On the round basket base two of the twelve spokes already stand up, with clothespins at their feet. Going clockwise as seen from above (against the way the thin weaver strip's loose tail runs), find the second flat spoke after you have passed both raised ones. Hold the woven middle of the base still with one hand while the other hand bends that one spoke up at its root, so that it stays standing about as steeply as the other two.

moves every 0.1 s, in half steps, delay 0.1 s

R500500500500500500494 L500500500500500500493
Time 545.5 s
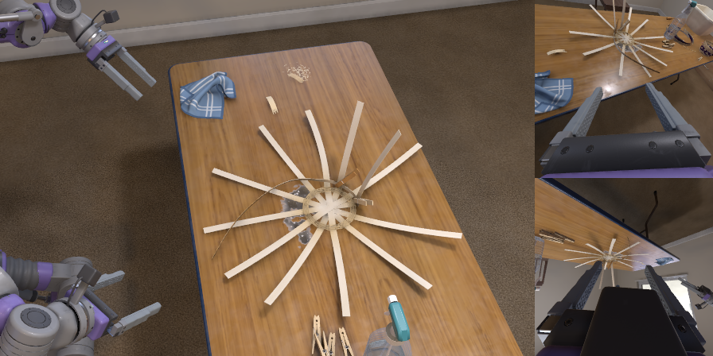C551 R445735379543564564423489563080e337666397 L432734509571559462481464409080e315666465

R516504506495498495500 L514502492502500499500
R541510516489494489481 L540508481504502499480
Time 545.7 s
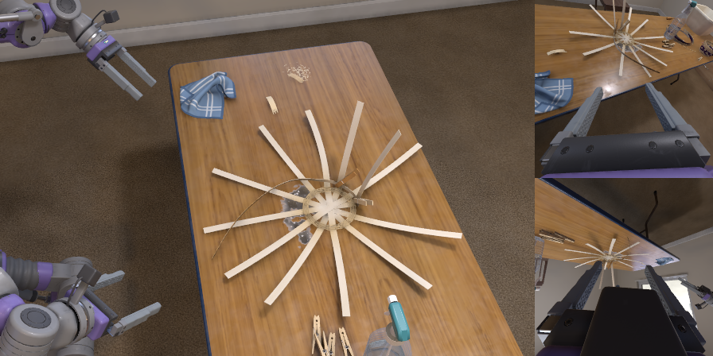C551 R445735379543564564423489563080e337666397 L432734508571559462481464408073e315666465

R576518529478490481500 L572516468506502500500
R608526542470488473484 L602522456511504501485
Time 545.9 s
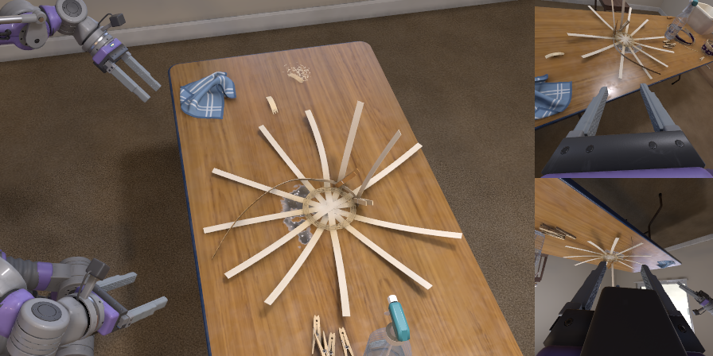C551 R453737382546566560420500560061e339666395 L440736505571560463480467408059e317666469

R626530547467486467500 L617526448513504501500
R629530549464484464487 L620526445512504499486
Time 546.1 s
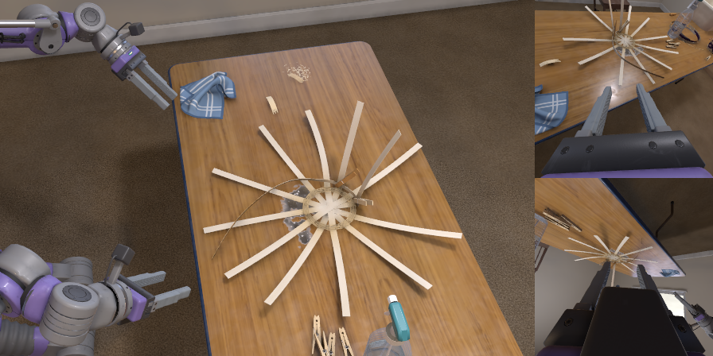C551 R463739386549567556418512556048e341666394 L449738501570562464479470407045e320666472

R628532547464484464500 L620528445510504499500
R628532547464486464490 L620532445510504499488
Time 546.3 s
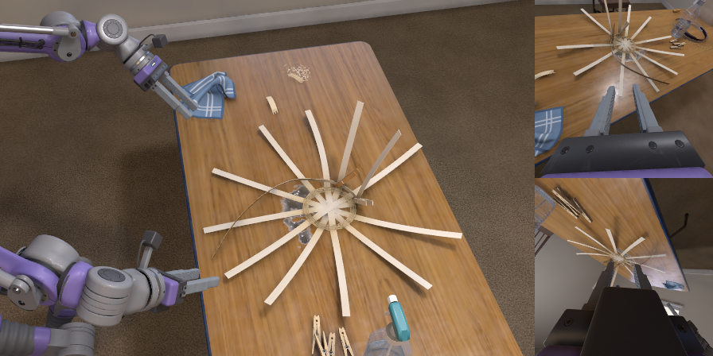C551 R480744393556567549418534546035e351668390 L465742494569564466477475406031e331667478

R631534548464486464500 L621536447512504499500
R629534549464484464500 L619538448512504499500
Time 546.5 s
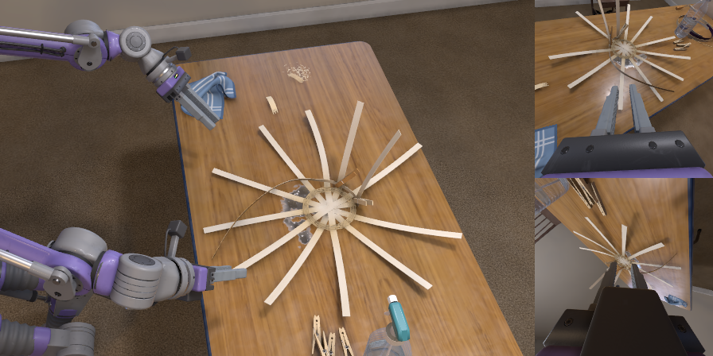C551 R494747398562566543421550536026e360670389 L478746488569565468475479405020e341670481

R626536547464484466500 L619540448512504499500
R626538545464486466500 L617544448512504499500
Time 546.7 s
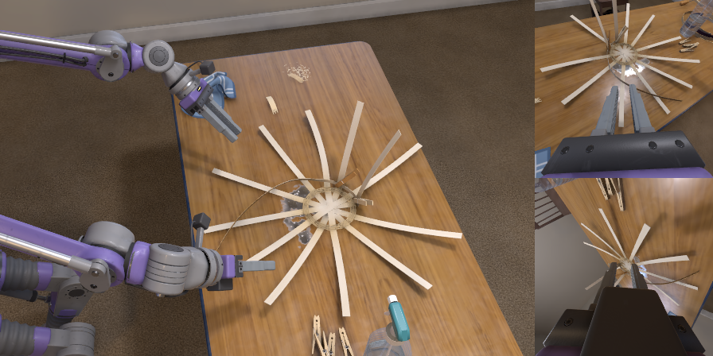C551 R504750402566564540425560527026e364672389 L487749484568566469474482405020e346672482

R628542545464486464500 L615548451512504499500
R626544545464484464500 L613554451512504499500
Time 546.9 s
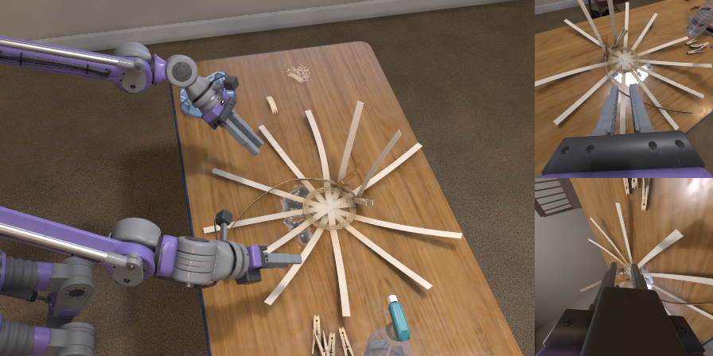C551 R521755408573559534434574511026e379680390 L503755477568568471472487405020e362681482

R624548546464484464500 L612560454512504499500
R623552544464484464500 L609566457512504499500
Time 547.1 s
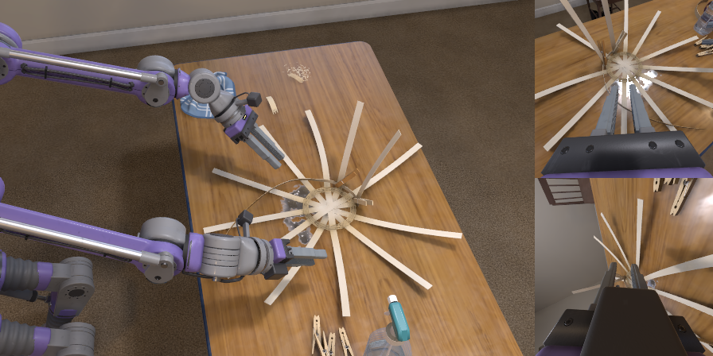C551 R534760413578554532444583497026e389688392 L515761472567569473471491405020e373690481

R614552538465486468500 L597570462510504499500
R597552532470488471500 L581570468510504497500
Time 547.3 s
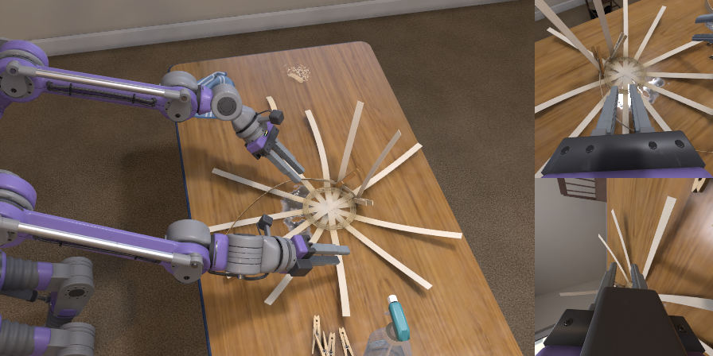C551 R546766417582549530455587482026e398699394 L526769468567570475469495405020e383701479

R575544524477490475500 L560560478508502498500
R554536517483492482500 L542548487506502498500
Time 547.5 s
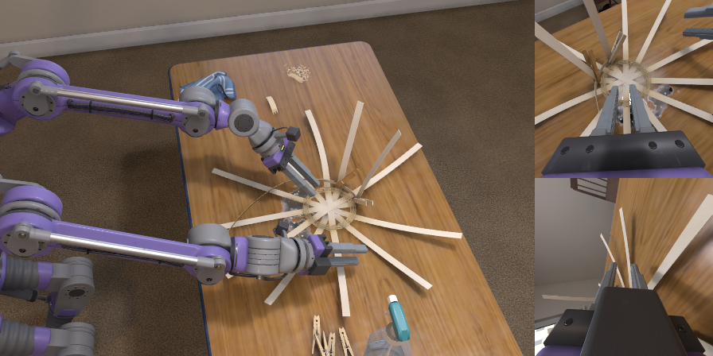C551 R553770420585545529462589475026e402704394 L531774465567570476468498405020e386706478

R533522508489496489500 L523532492
R513510503 L507514496502500499500
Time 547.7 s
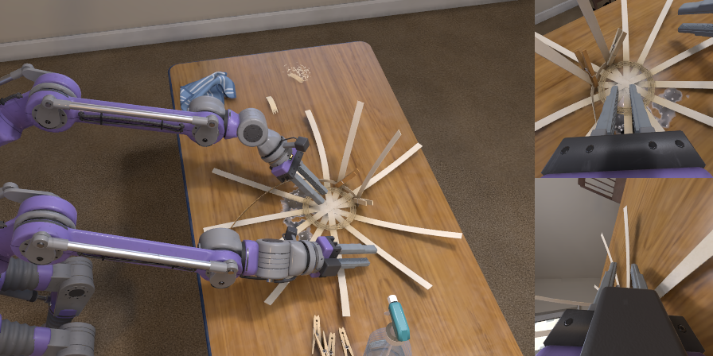C551 R558774421586541529468589469026e406711395 L535779464567571476467500406020e390714477

hold
hold
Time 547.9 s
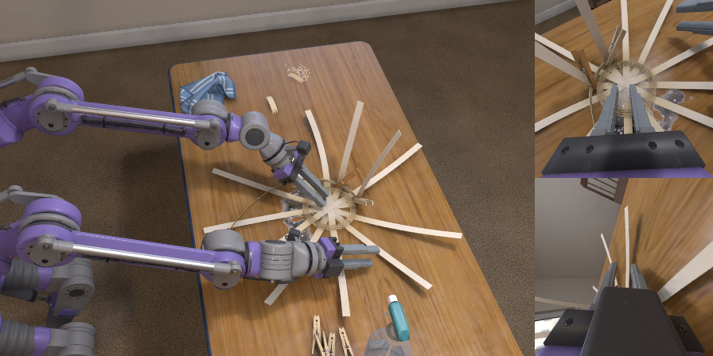C551 R559774421587540528469589468026e407714396 L535780464567571477467500405020e391716477

hold
L501508502
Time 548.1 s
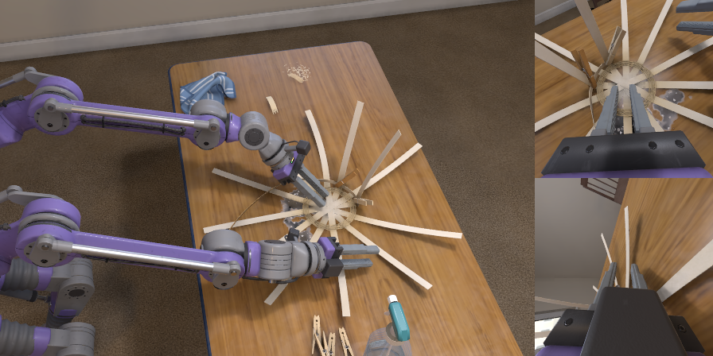C551 R559774421587540528469589468026e407714396 L535780464567571477467500405020e391716477

L501518502
L500526500
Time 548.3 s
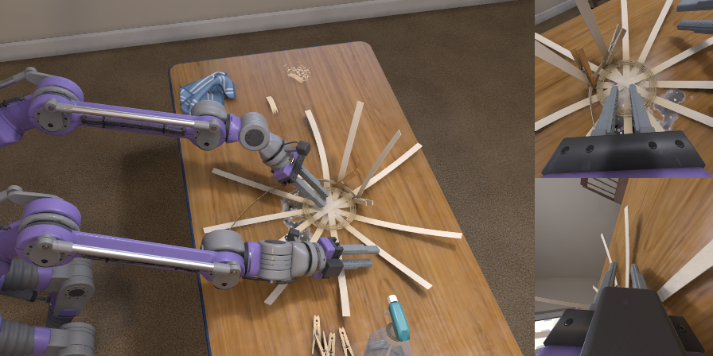C551 R559774421587540528469589468026e407714396 L535781464567571477467500405020e391716477

L500526500
L500526500
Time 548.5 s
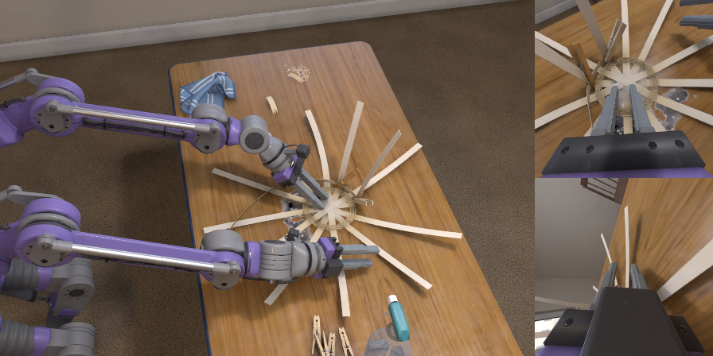C551 R559774421587540528469589468026e407714396 L536783464567570477468500405019e392717477

hold
L504522501
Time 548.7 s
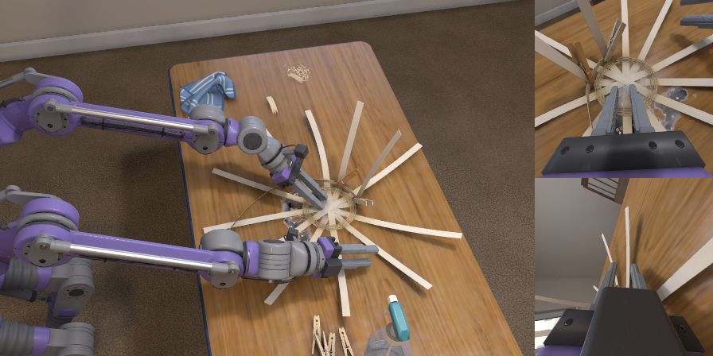C551 R558774421587540528469590468026e407714396 L535783464568569476468500405020e392717477

L504520501
L504518499
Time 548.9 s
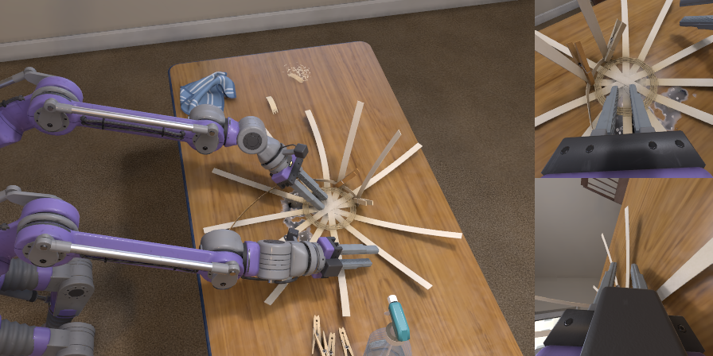C551 R559774421587540528469589468026e407714396 L535783464568569476468499405020e391717477

hold
hold
R509514502
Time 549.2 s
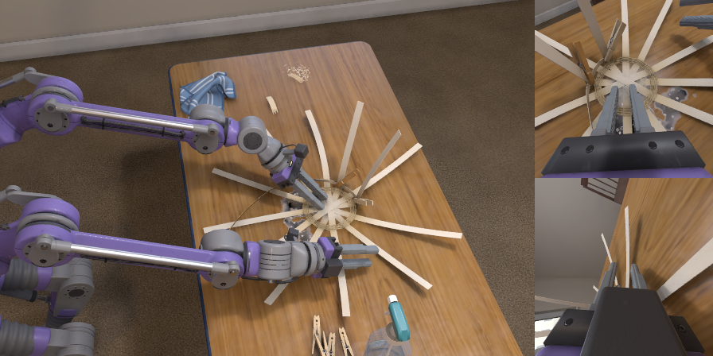C551 R559774421587540528469589468026e407714396 L535783464568569476468499405020e391717477

R514526505
R520528507
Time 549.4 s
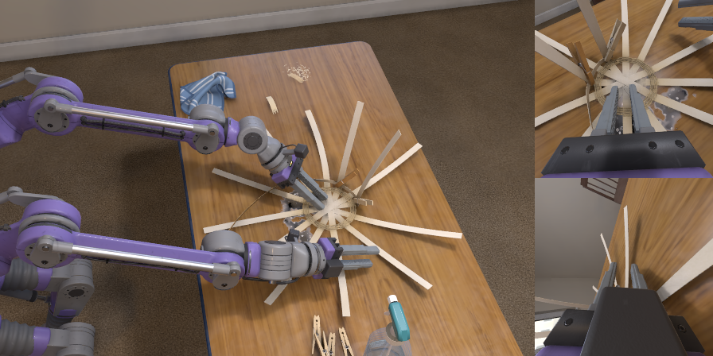C551 R559775422587540528469589468026e408715396 L535783464568569476468499405020e392717477

R523522508
R527514507
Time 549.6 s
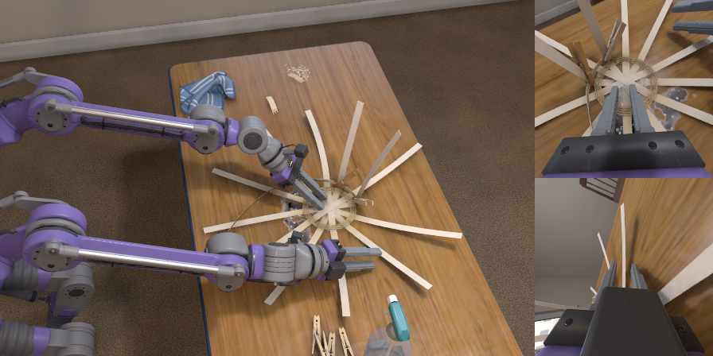C551 R561778422587540528469589468026e409718396 L535783464568570476468499405020e391717477

R529508509
R529506509
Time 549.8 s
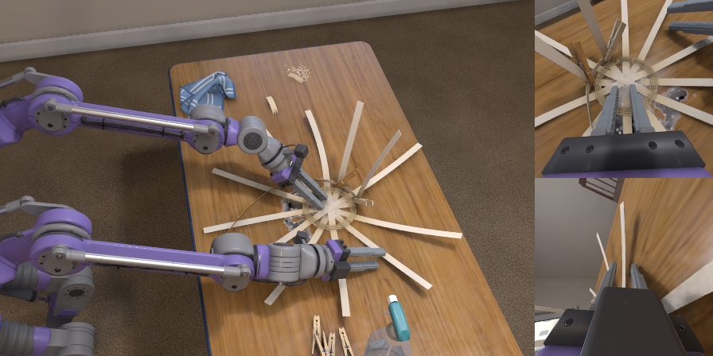C551 R564779423587540528469589468026e411722396 L535783464568570476468499405020e391717477

R528504511498500501500
R523502515491496496500
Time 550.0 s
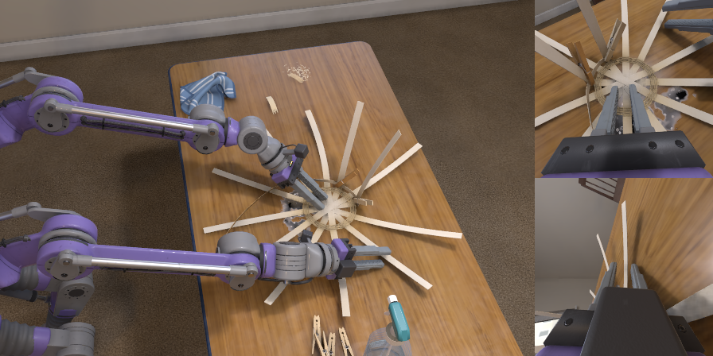C551 R568779424587541528469589467026e413730397 L535783464568570476468499405020e391717477

R514500521482492494500
R497502528480488495500
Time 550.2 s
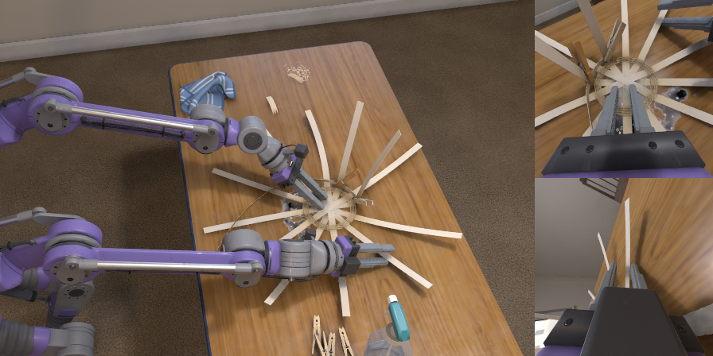C551 R569779426587540528471588463026e413732397 L535783464568570476468499405020e391717477

R479502537482486496500
R466504544483488498500
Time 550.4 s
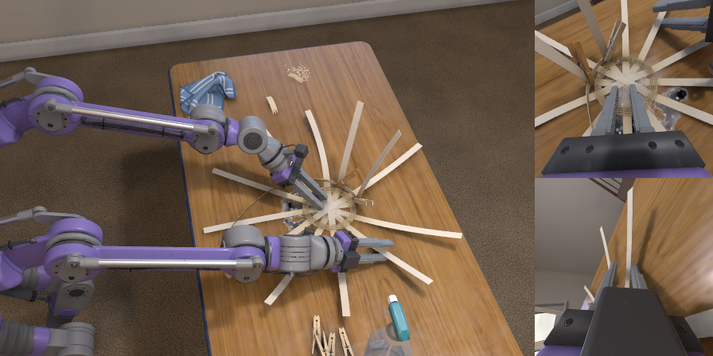C551 R567779430586541530475585454026e413730399 L535783464568570476468499405020e392717477

R460504552484488500500
R463504547484488500500
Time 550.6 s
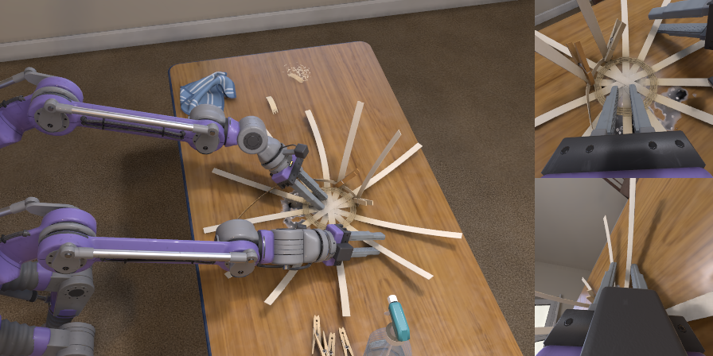C551 R563779434585542530477583449026e412727400 L535783464568570476468499405020e391717477

R471504539484486500500
R479502530484486500500
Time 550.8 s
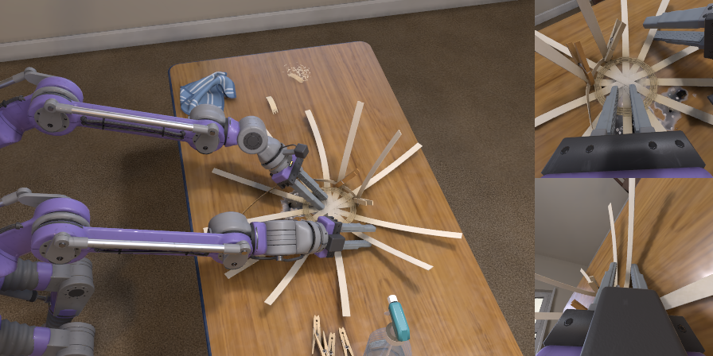C551 R559779439584544532480580443026e410721402 L535783464568570476468499405020e392717477

R484498525482484501500
R485494523479482499500
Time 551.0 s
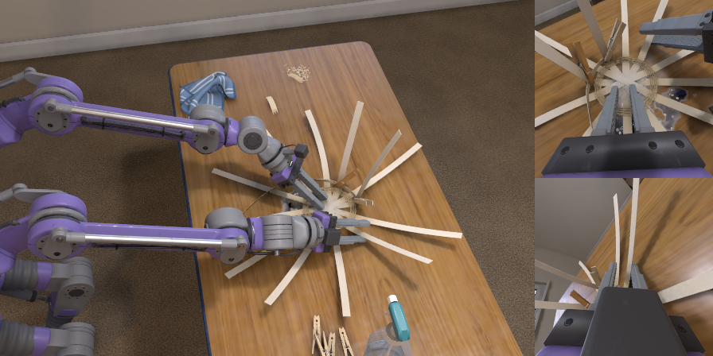C551 R557778442582546533484575435026e408718403 L535783464568570476468499405020e392717477

R486494524477482500500
R483492529478482502500
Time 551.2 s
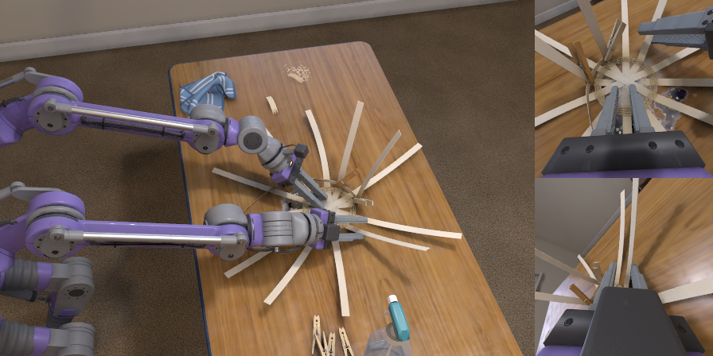C551 R556777442581548534488571430026e408718403 L535783464568570477468500405019e391717477

R482492534478480504500
R481498536476478504500 L506518498
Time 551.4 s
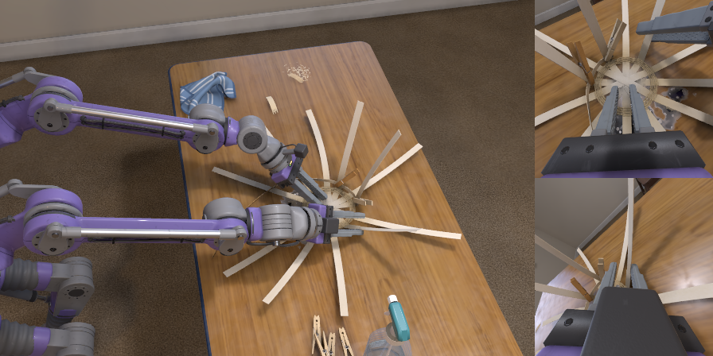C551 R555775444579550534493564424026e407716403 L535783464568570477468500405019e391717477

R481504536476478504500
R484502527478478502500
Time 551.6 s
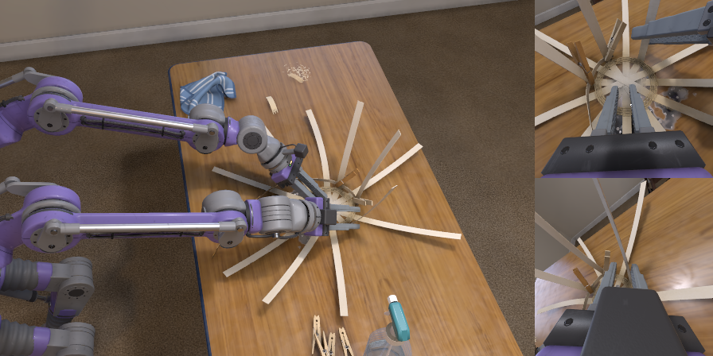C551 R552775448576554536498557418026e407716404 L535783464568570477468500405020e391717477

R486502524478478502500
R489504522477478500500
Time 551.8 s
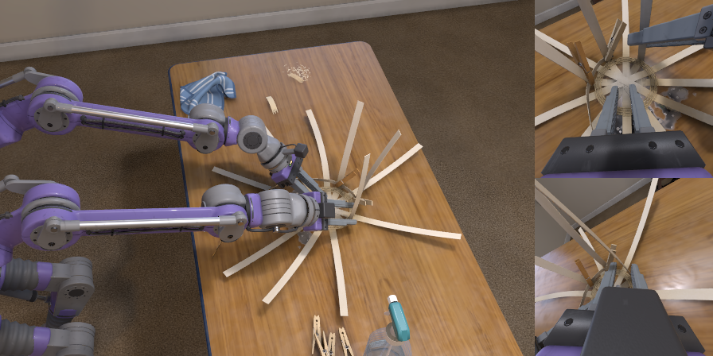C551 R550775450573557537505550413026e406715405 L535783464568570476468500405020e391717477

R491506519477480500500
R493508512479480499500
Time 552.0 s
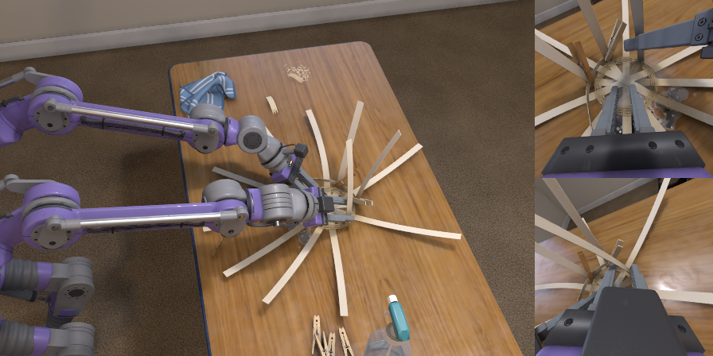C551 R549775452570560537512542410026e406715405 L535783464568570476468500405020e391717477

R496508507483480498500
R499506504490488501500
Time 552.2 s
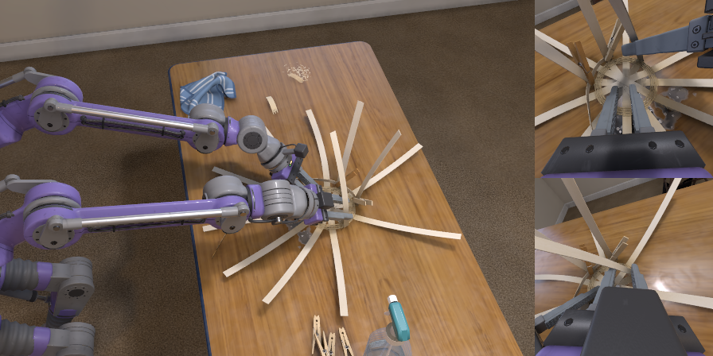C551 R548775454568563538519535408026e406716406 L535783464568570476468500405020e391717477

R502504501496496501500
R507504496
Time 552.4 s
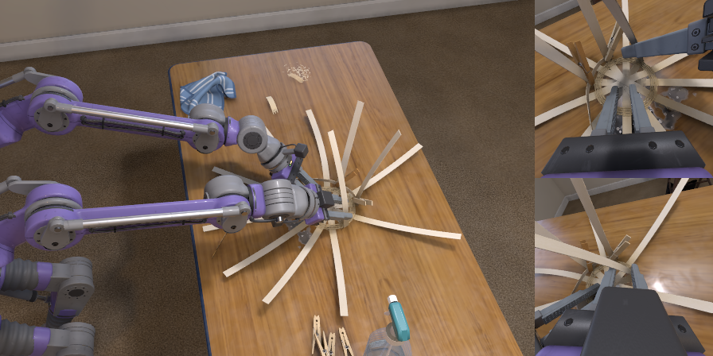C551 R548775454567564538522531408026e407717406 L535783464568570476468500405020e391717477

R511502489
R514502482
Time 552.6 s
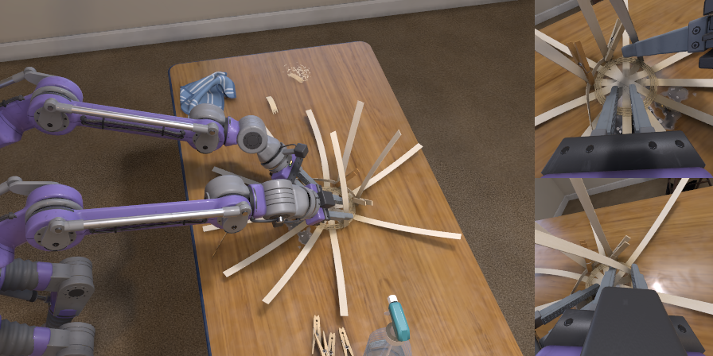C551 R548775453567564538522531408026e407717406 L535783464568570476468500405020e391717477

R513500478
R504494474
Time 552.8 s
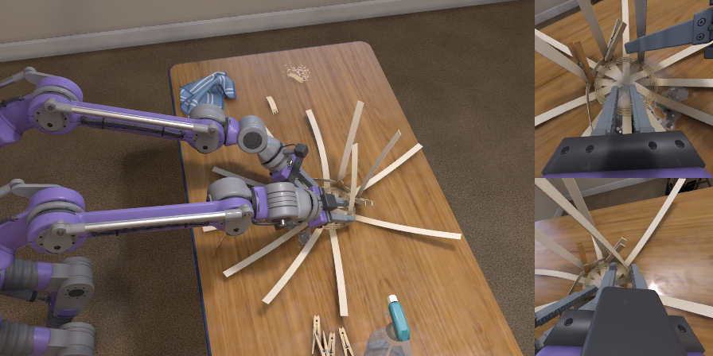C551 R550775450566564538522532408026e408719405 L535783464568570476468499405020e391717477

R493486473
R479476475
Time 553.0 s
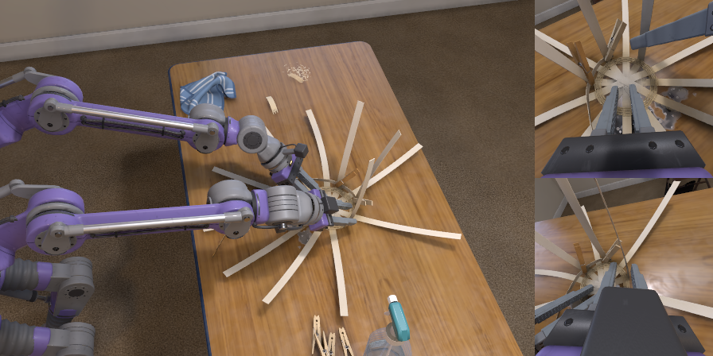C551 R549774448566564538522532408026e408718404 L535783464568570476468499405020e391717477

R471470477
R473474482
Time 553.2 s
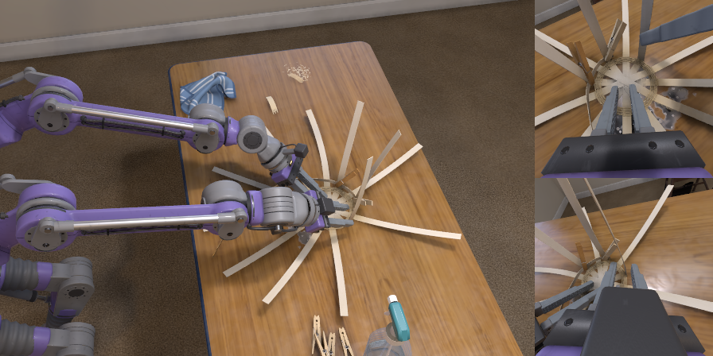C551 R545769445567564538522532408026e404709402 L535783464568570476468499405020e391717477

R480482487
R490492492
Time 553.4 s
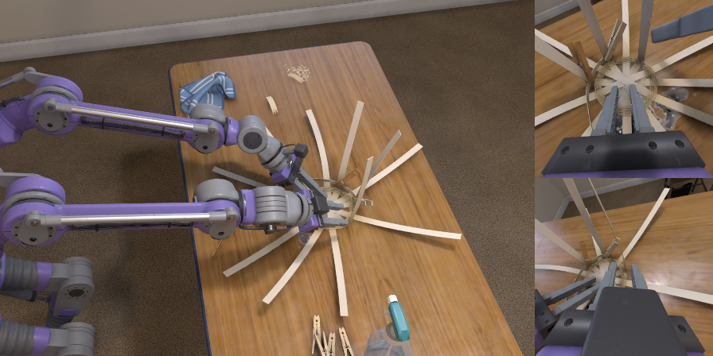C551 R543767444567564538522532408026e402707402 L535783464568570476468500405020e391717477

hold
hold
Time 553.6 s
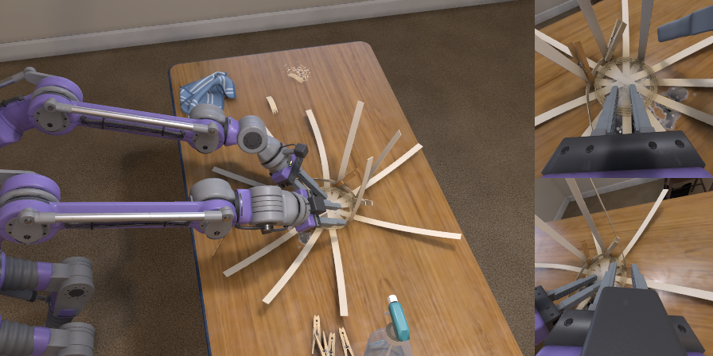C551 R542766443567564538522532408026e401704401 L535783464568570476468500405020e391717477

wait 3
R506506500
hold
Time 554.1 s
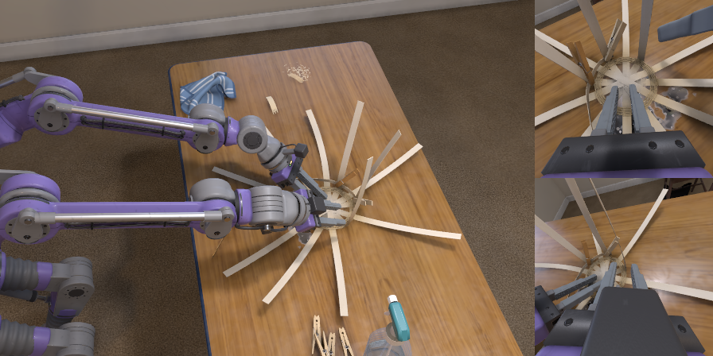C551 R542766443567564538522532408026e401704401 L535783464568570476468500405020e391717477

R506506500
R504504501
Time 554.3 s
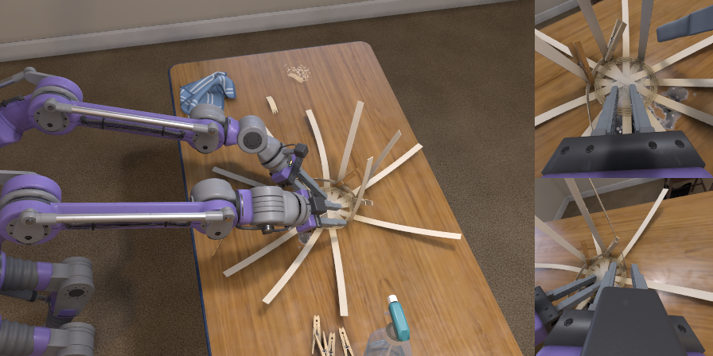C551 R542767443567564538522532408026e401705401 L535783464568570476468500405020e391717477

hold
hold
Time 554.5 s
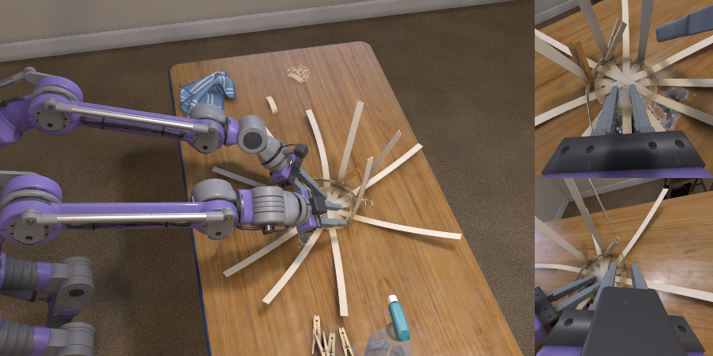C551 R543767443567564538522532408026e401705401 L535783464568570476468500405020e391717477

R499498496 L504506499
R492490492500500500511 L502490499
R485480481 L493464504
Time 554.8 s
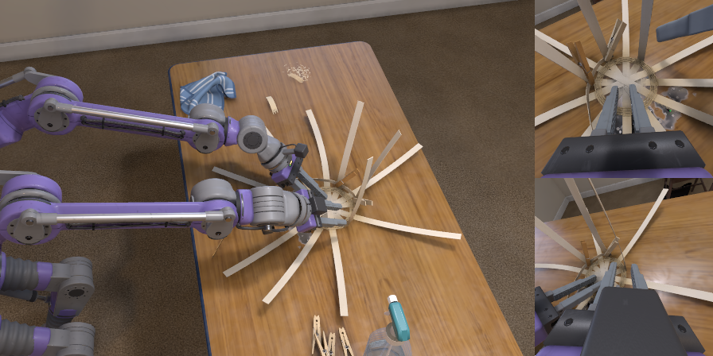C551 R542767443566564538522532408026e401704401 L535783464567570476467500405020e391717477

R478470473500500500527 L479438508500500500518
R478466464 L469430515
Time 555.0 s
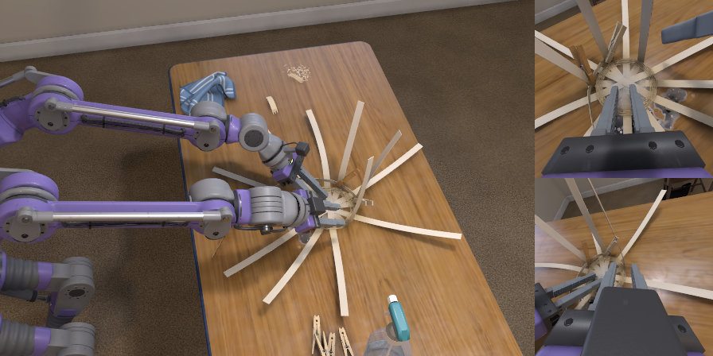C551 R540764441567564538522532408038e398699399 L534778465567571477467500405020e389712478

R484468463500500500523 L463432518500500500539
R490470461 L460436519
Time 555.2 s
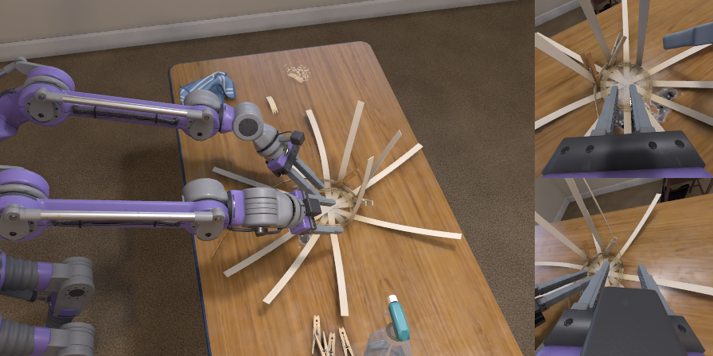C551 R538761438567564538522532408053e397698399 L531772466567570477467500405027e387708478

R493468458500500500513 L456438520500500500539
R495470456 L454440522
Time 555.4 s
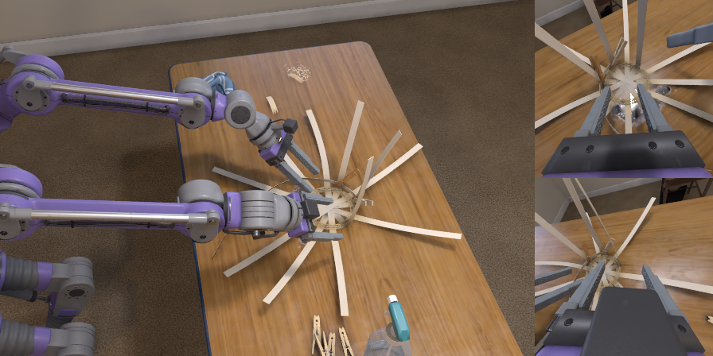C551 R537758434567564538522532408069e395695397 L527765468567570477467500405055e383702479

R496472455 L452442523
R498476463 L460452519
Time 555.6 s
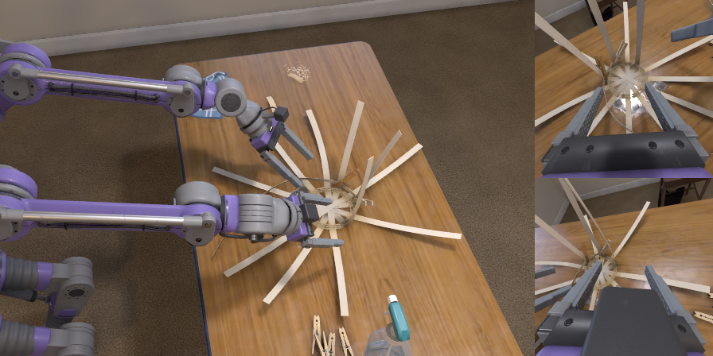C551 R537754429567564538522532408080e393694395 L522759470567570477467500405080e378695479

R501482471 L469466515
R502490483 L482480509
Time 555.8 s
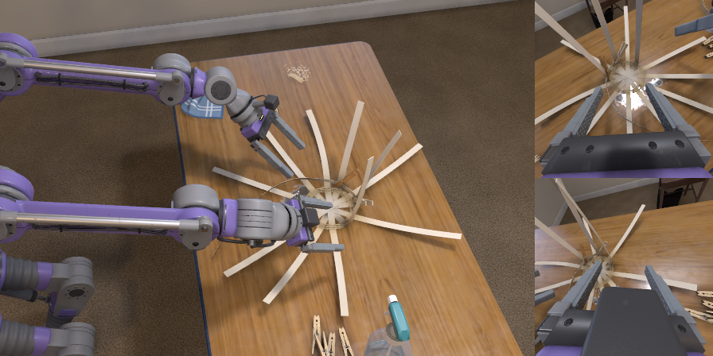C551 R536752425567564538522532408080e393693394 L517753472567570477467500405080e373690480

hold
hold
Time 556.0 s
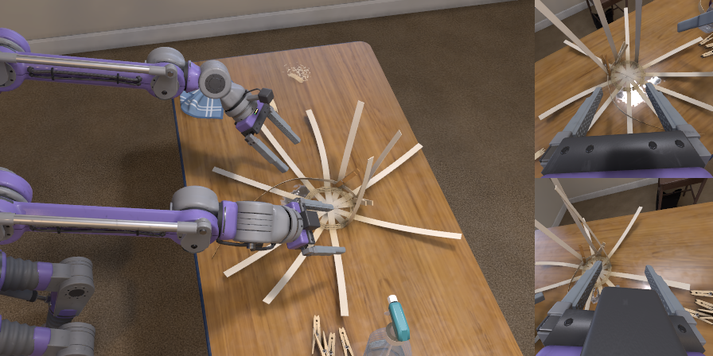C551 R537750423567564538522532408080e393692393 L515750473567570477467500405080e371688480

R500500500
hold
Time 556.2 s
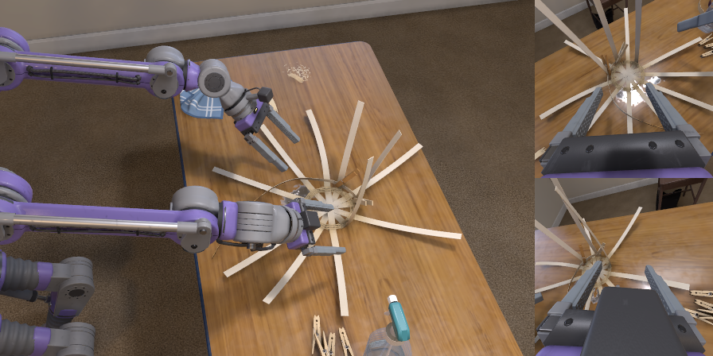C551 R537750423567564538522532408080e393692393 L515750473567570477467500405080e371688480

hold
R498498499
R496498499
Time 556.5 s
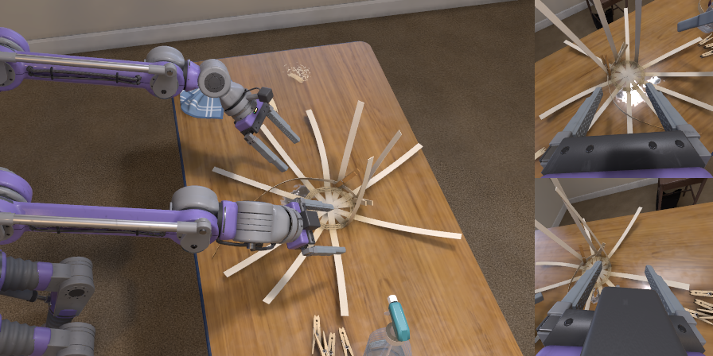C551 R536750422567564538522532408080e392692393 L515750473567570477467500405080e371688480

hold
R500500500
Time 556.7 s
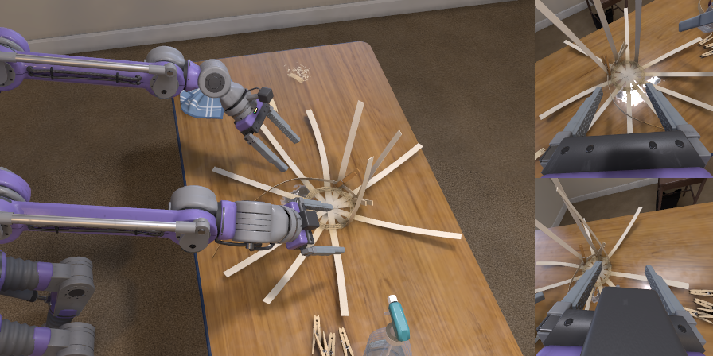C551 R536750422567564538522532408080e392692393 L515750473567570477467500405080e371688480

hold
hold
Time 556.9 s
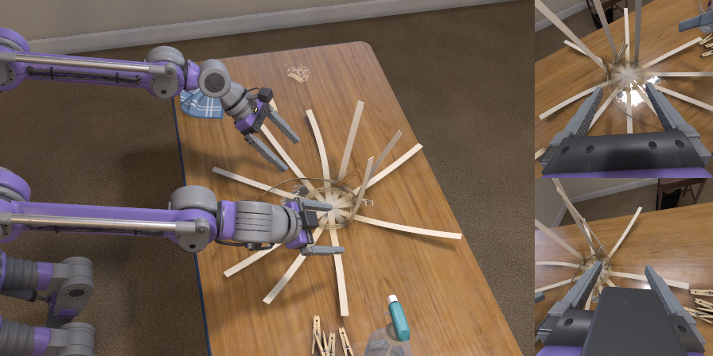C551 R536750422567564538522532408080e392692393 L515751473567570477467500405080e371688480

hold
hold
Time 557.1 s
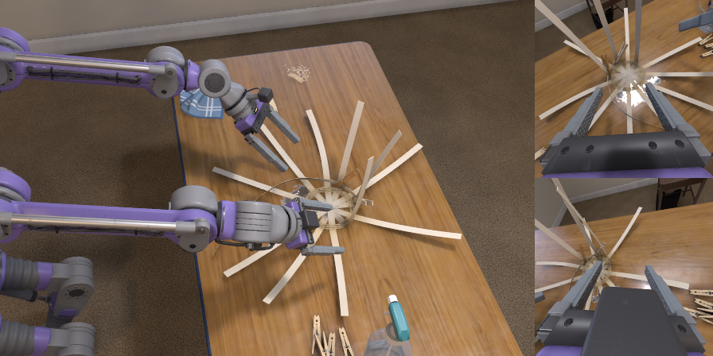C551 R536750422567564538522532408080e392692393 L515750473567570477467500405080e371688480

hold
hold
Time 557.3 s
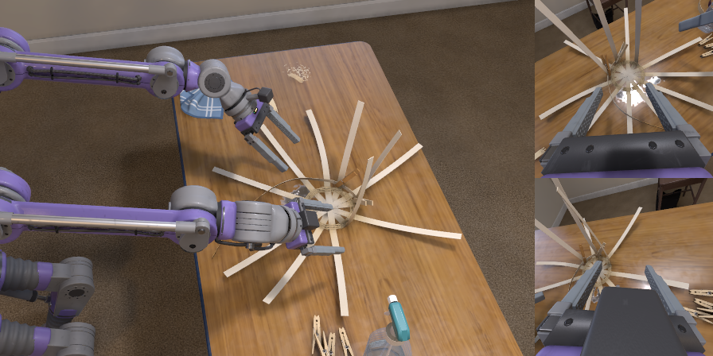C551 R536750422567564538522532408080e392692393 L515750473567570477467500405080e371688480

hold
hold
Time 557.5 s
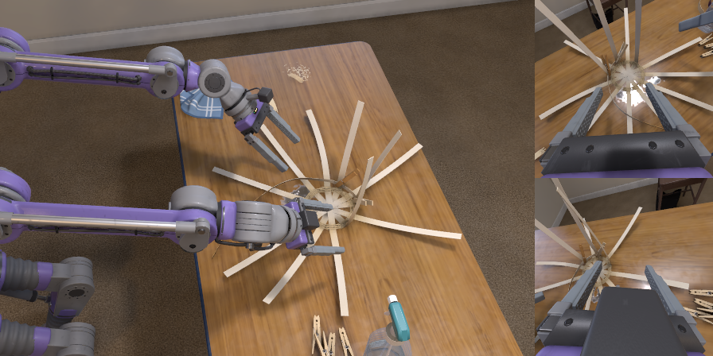C551 R536750422567564538522532408080e392692393 L515750473567570477467500405080e371688480

done
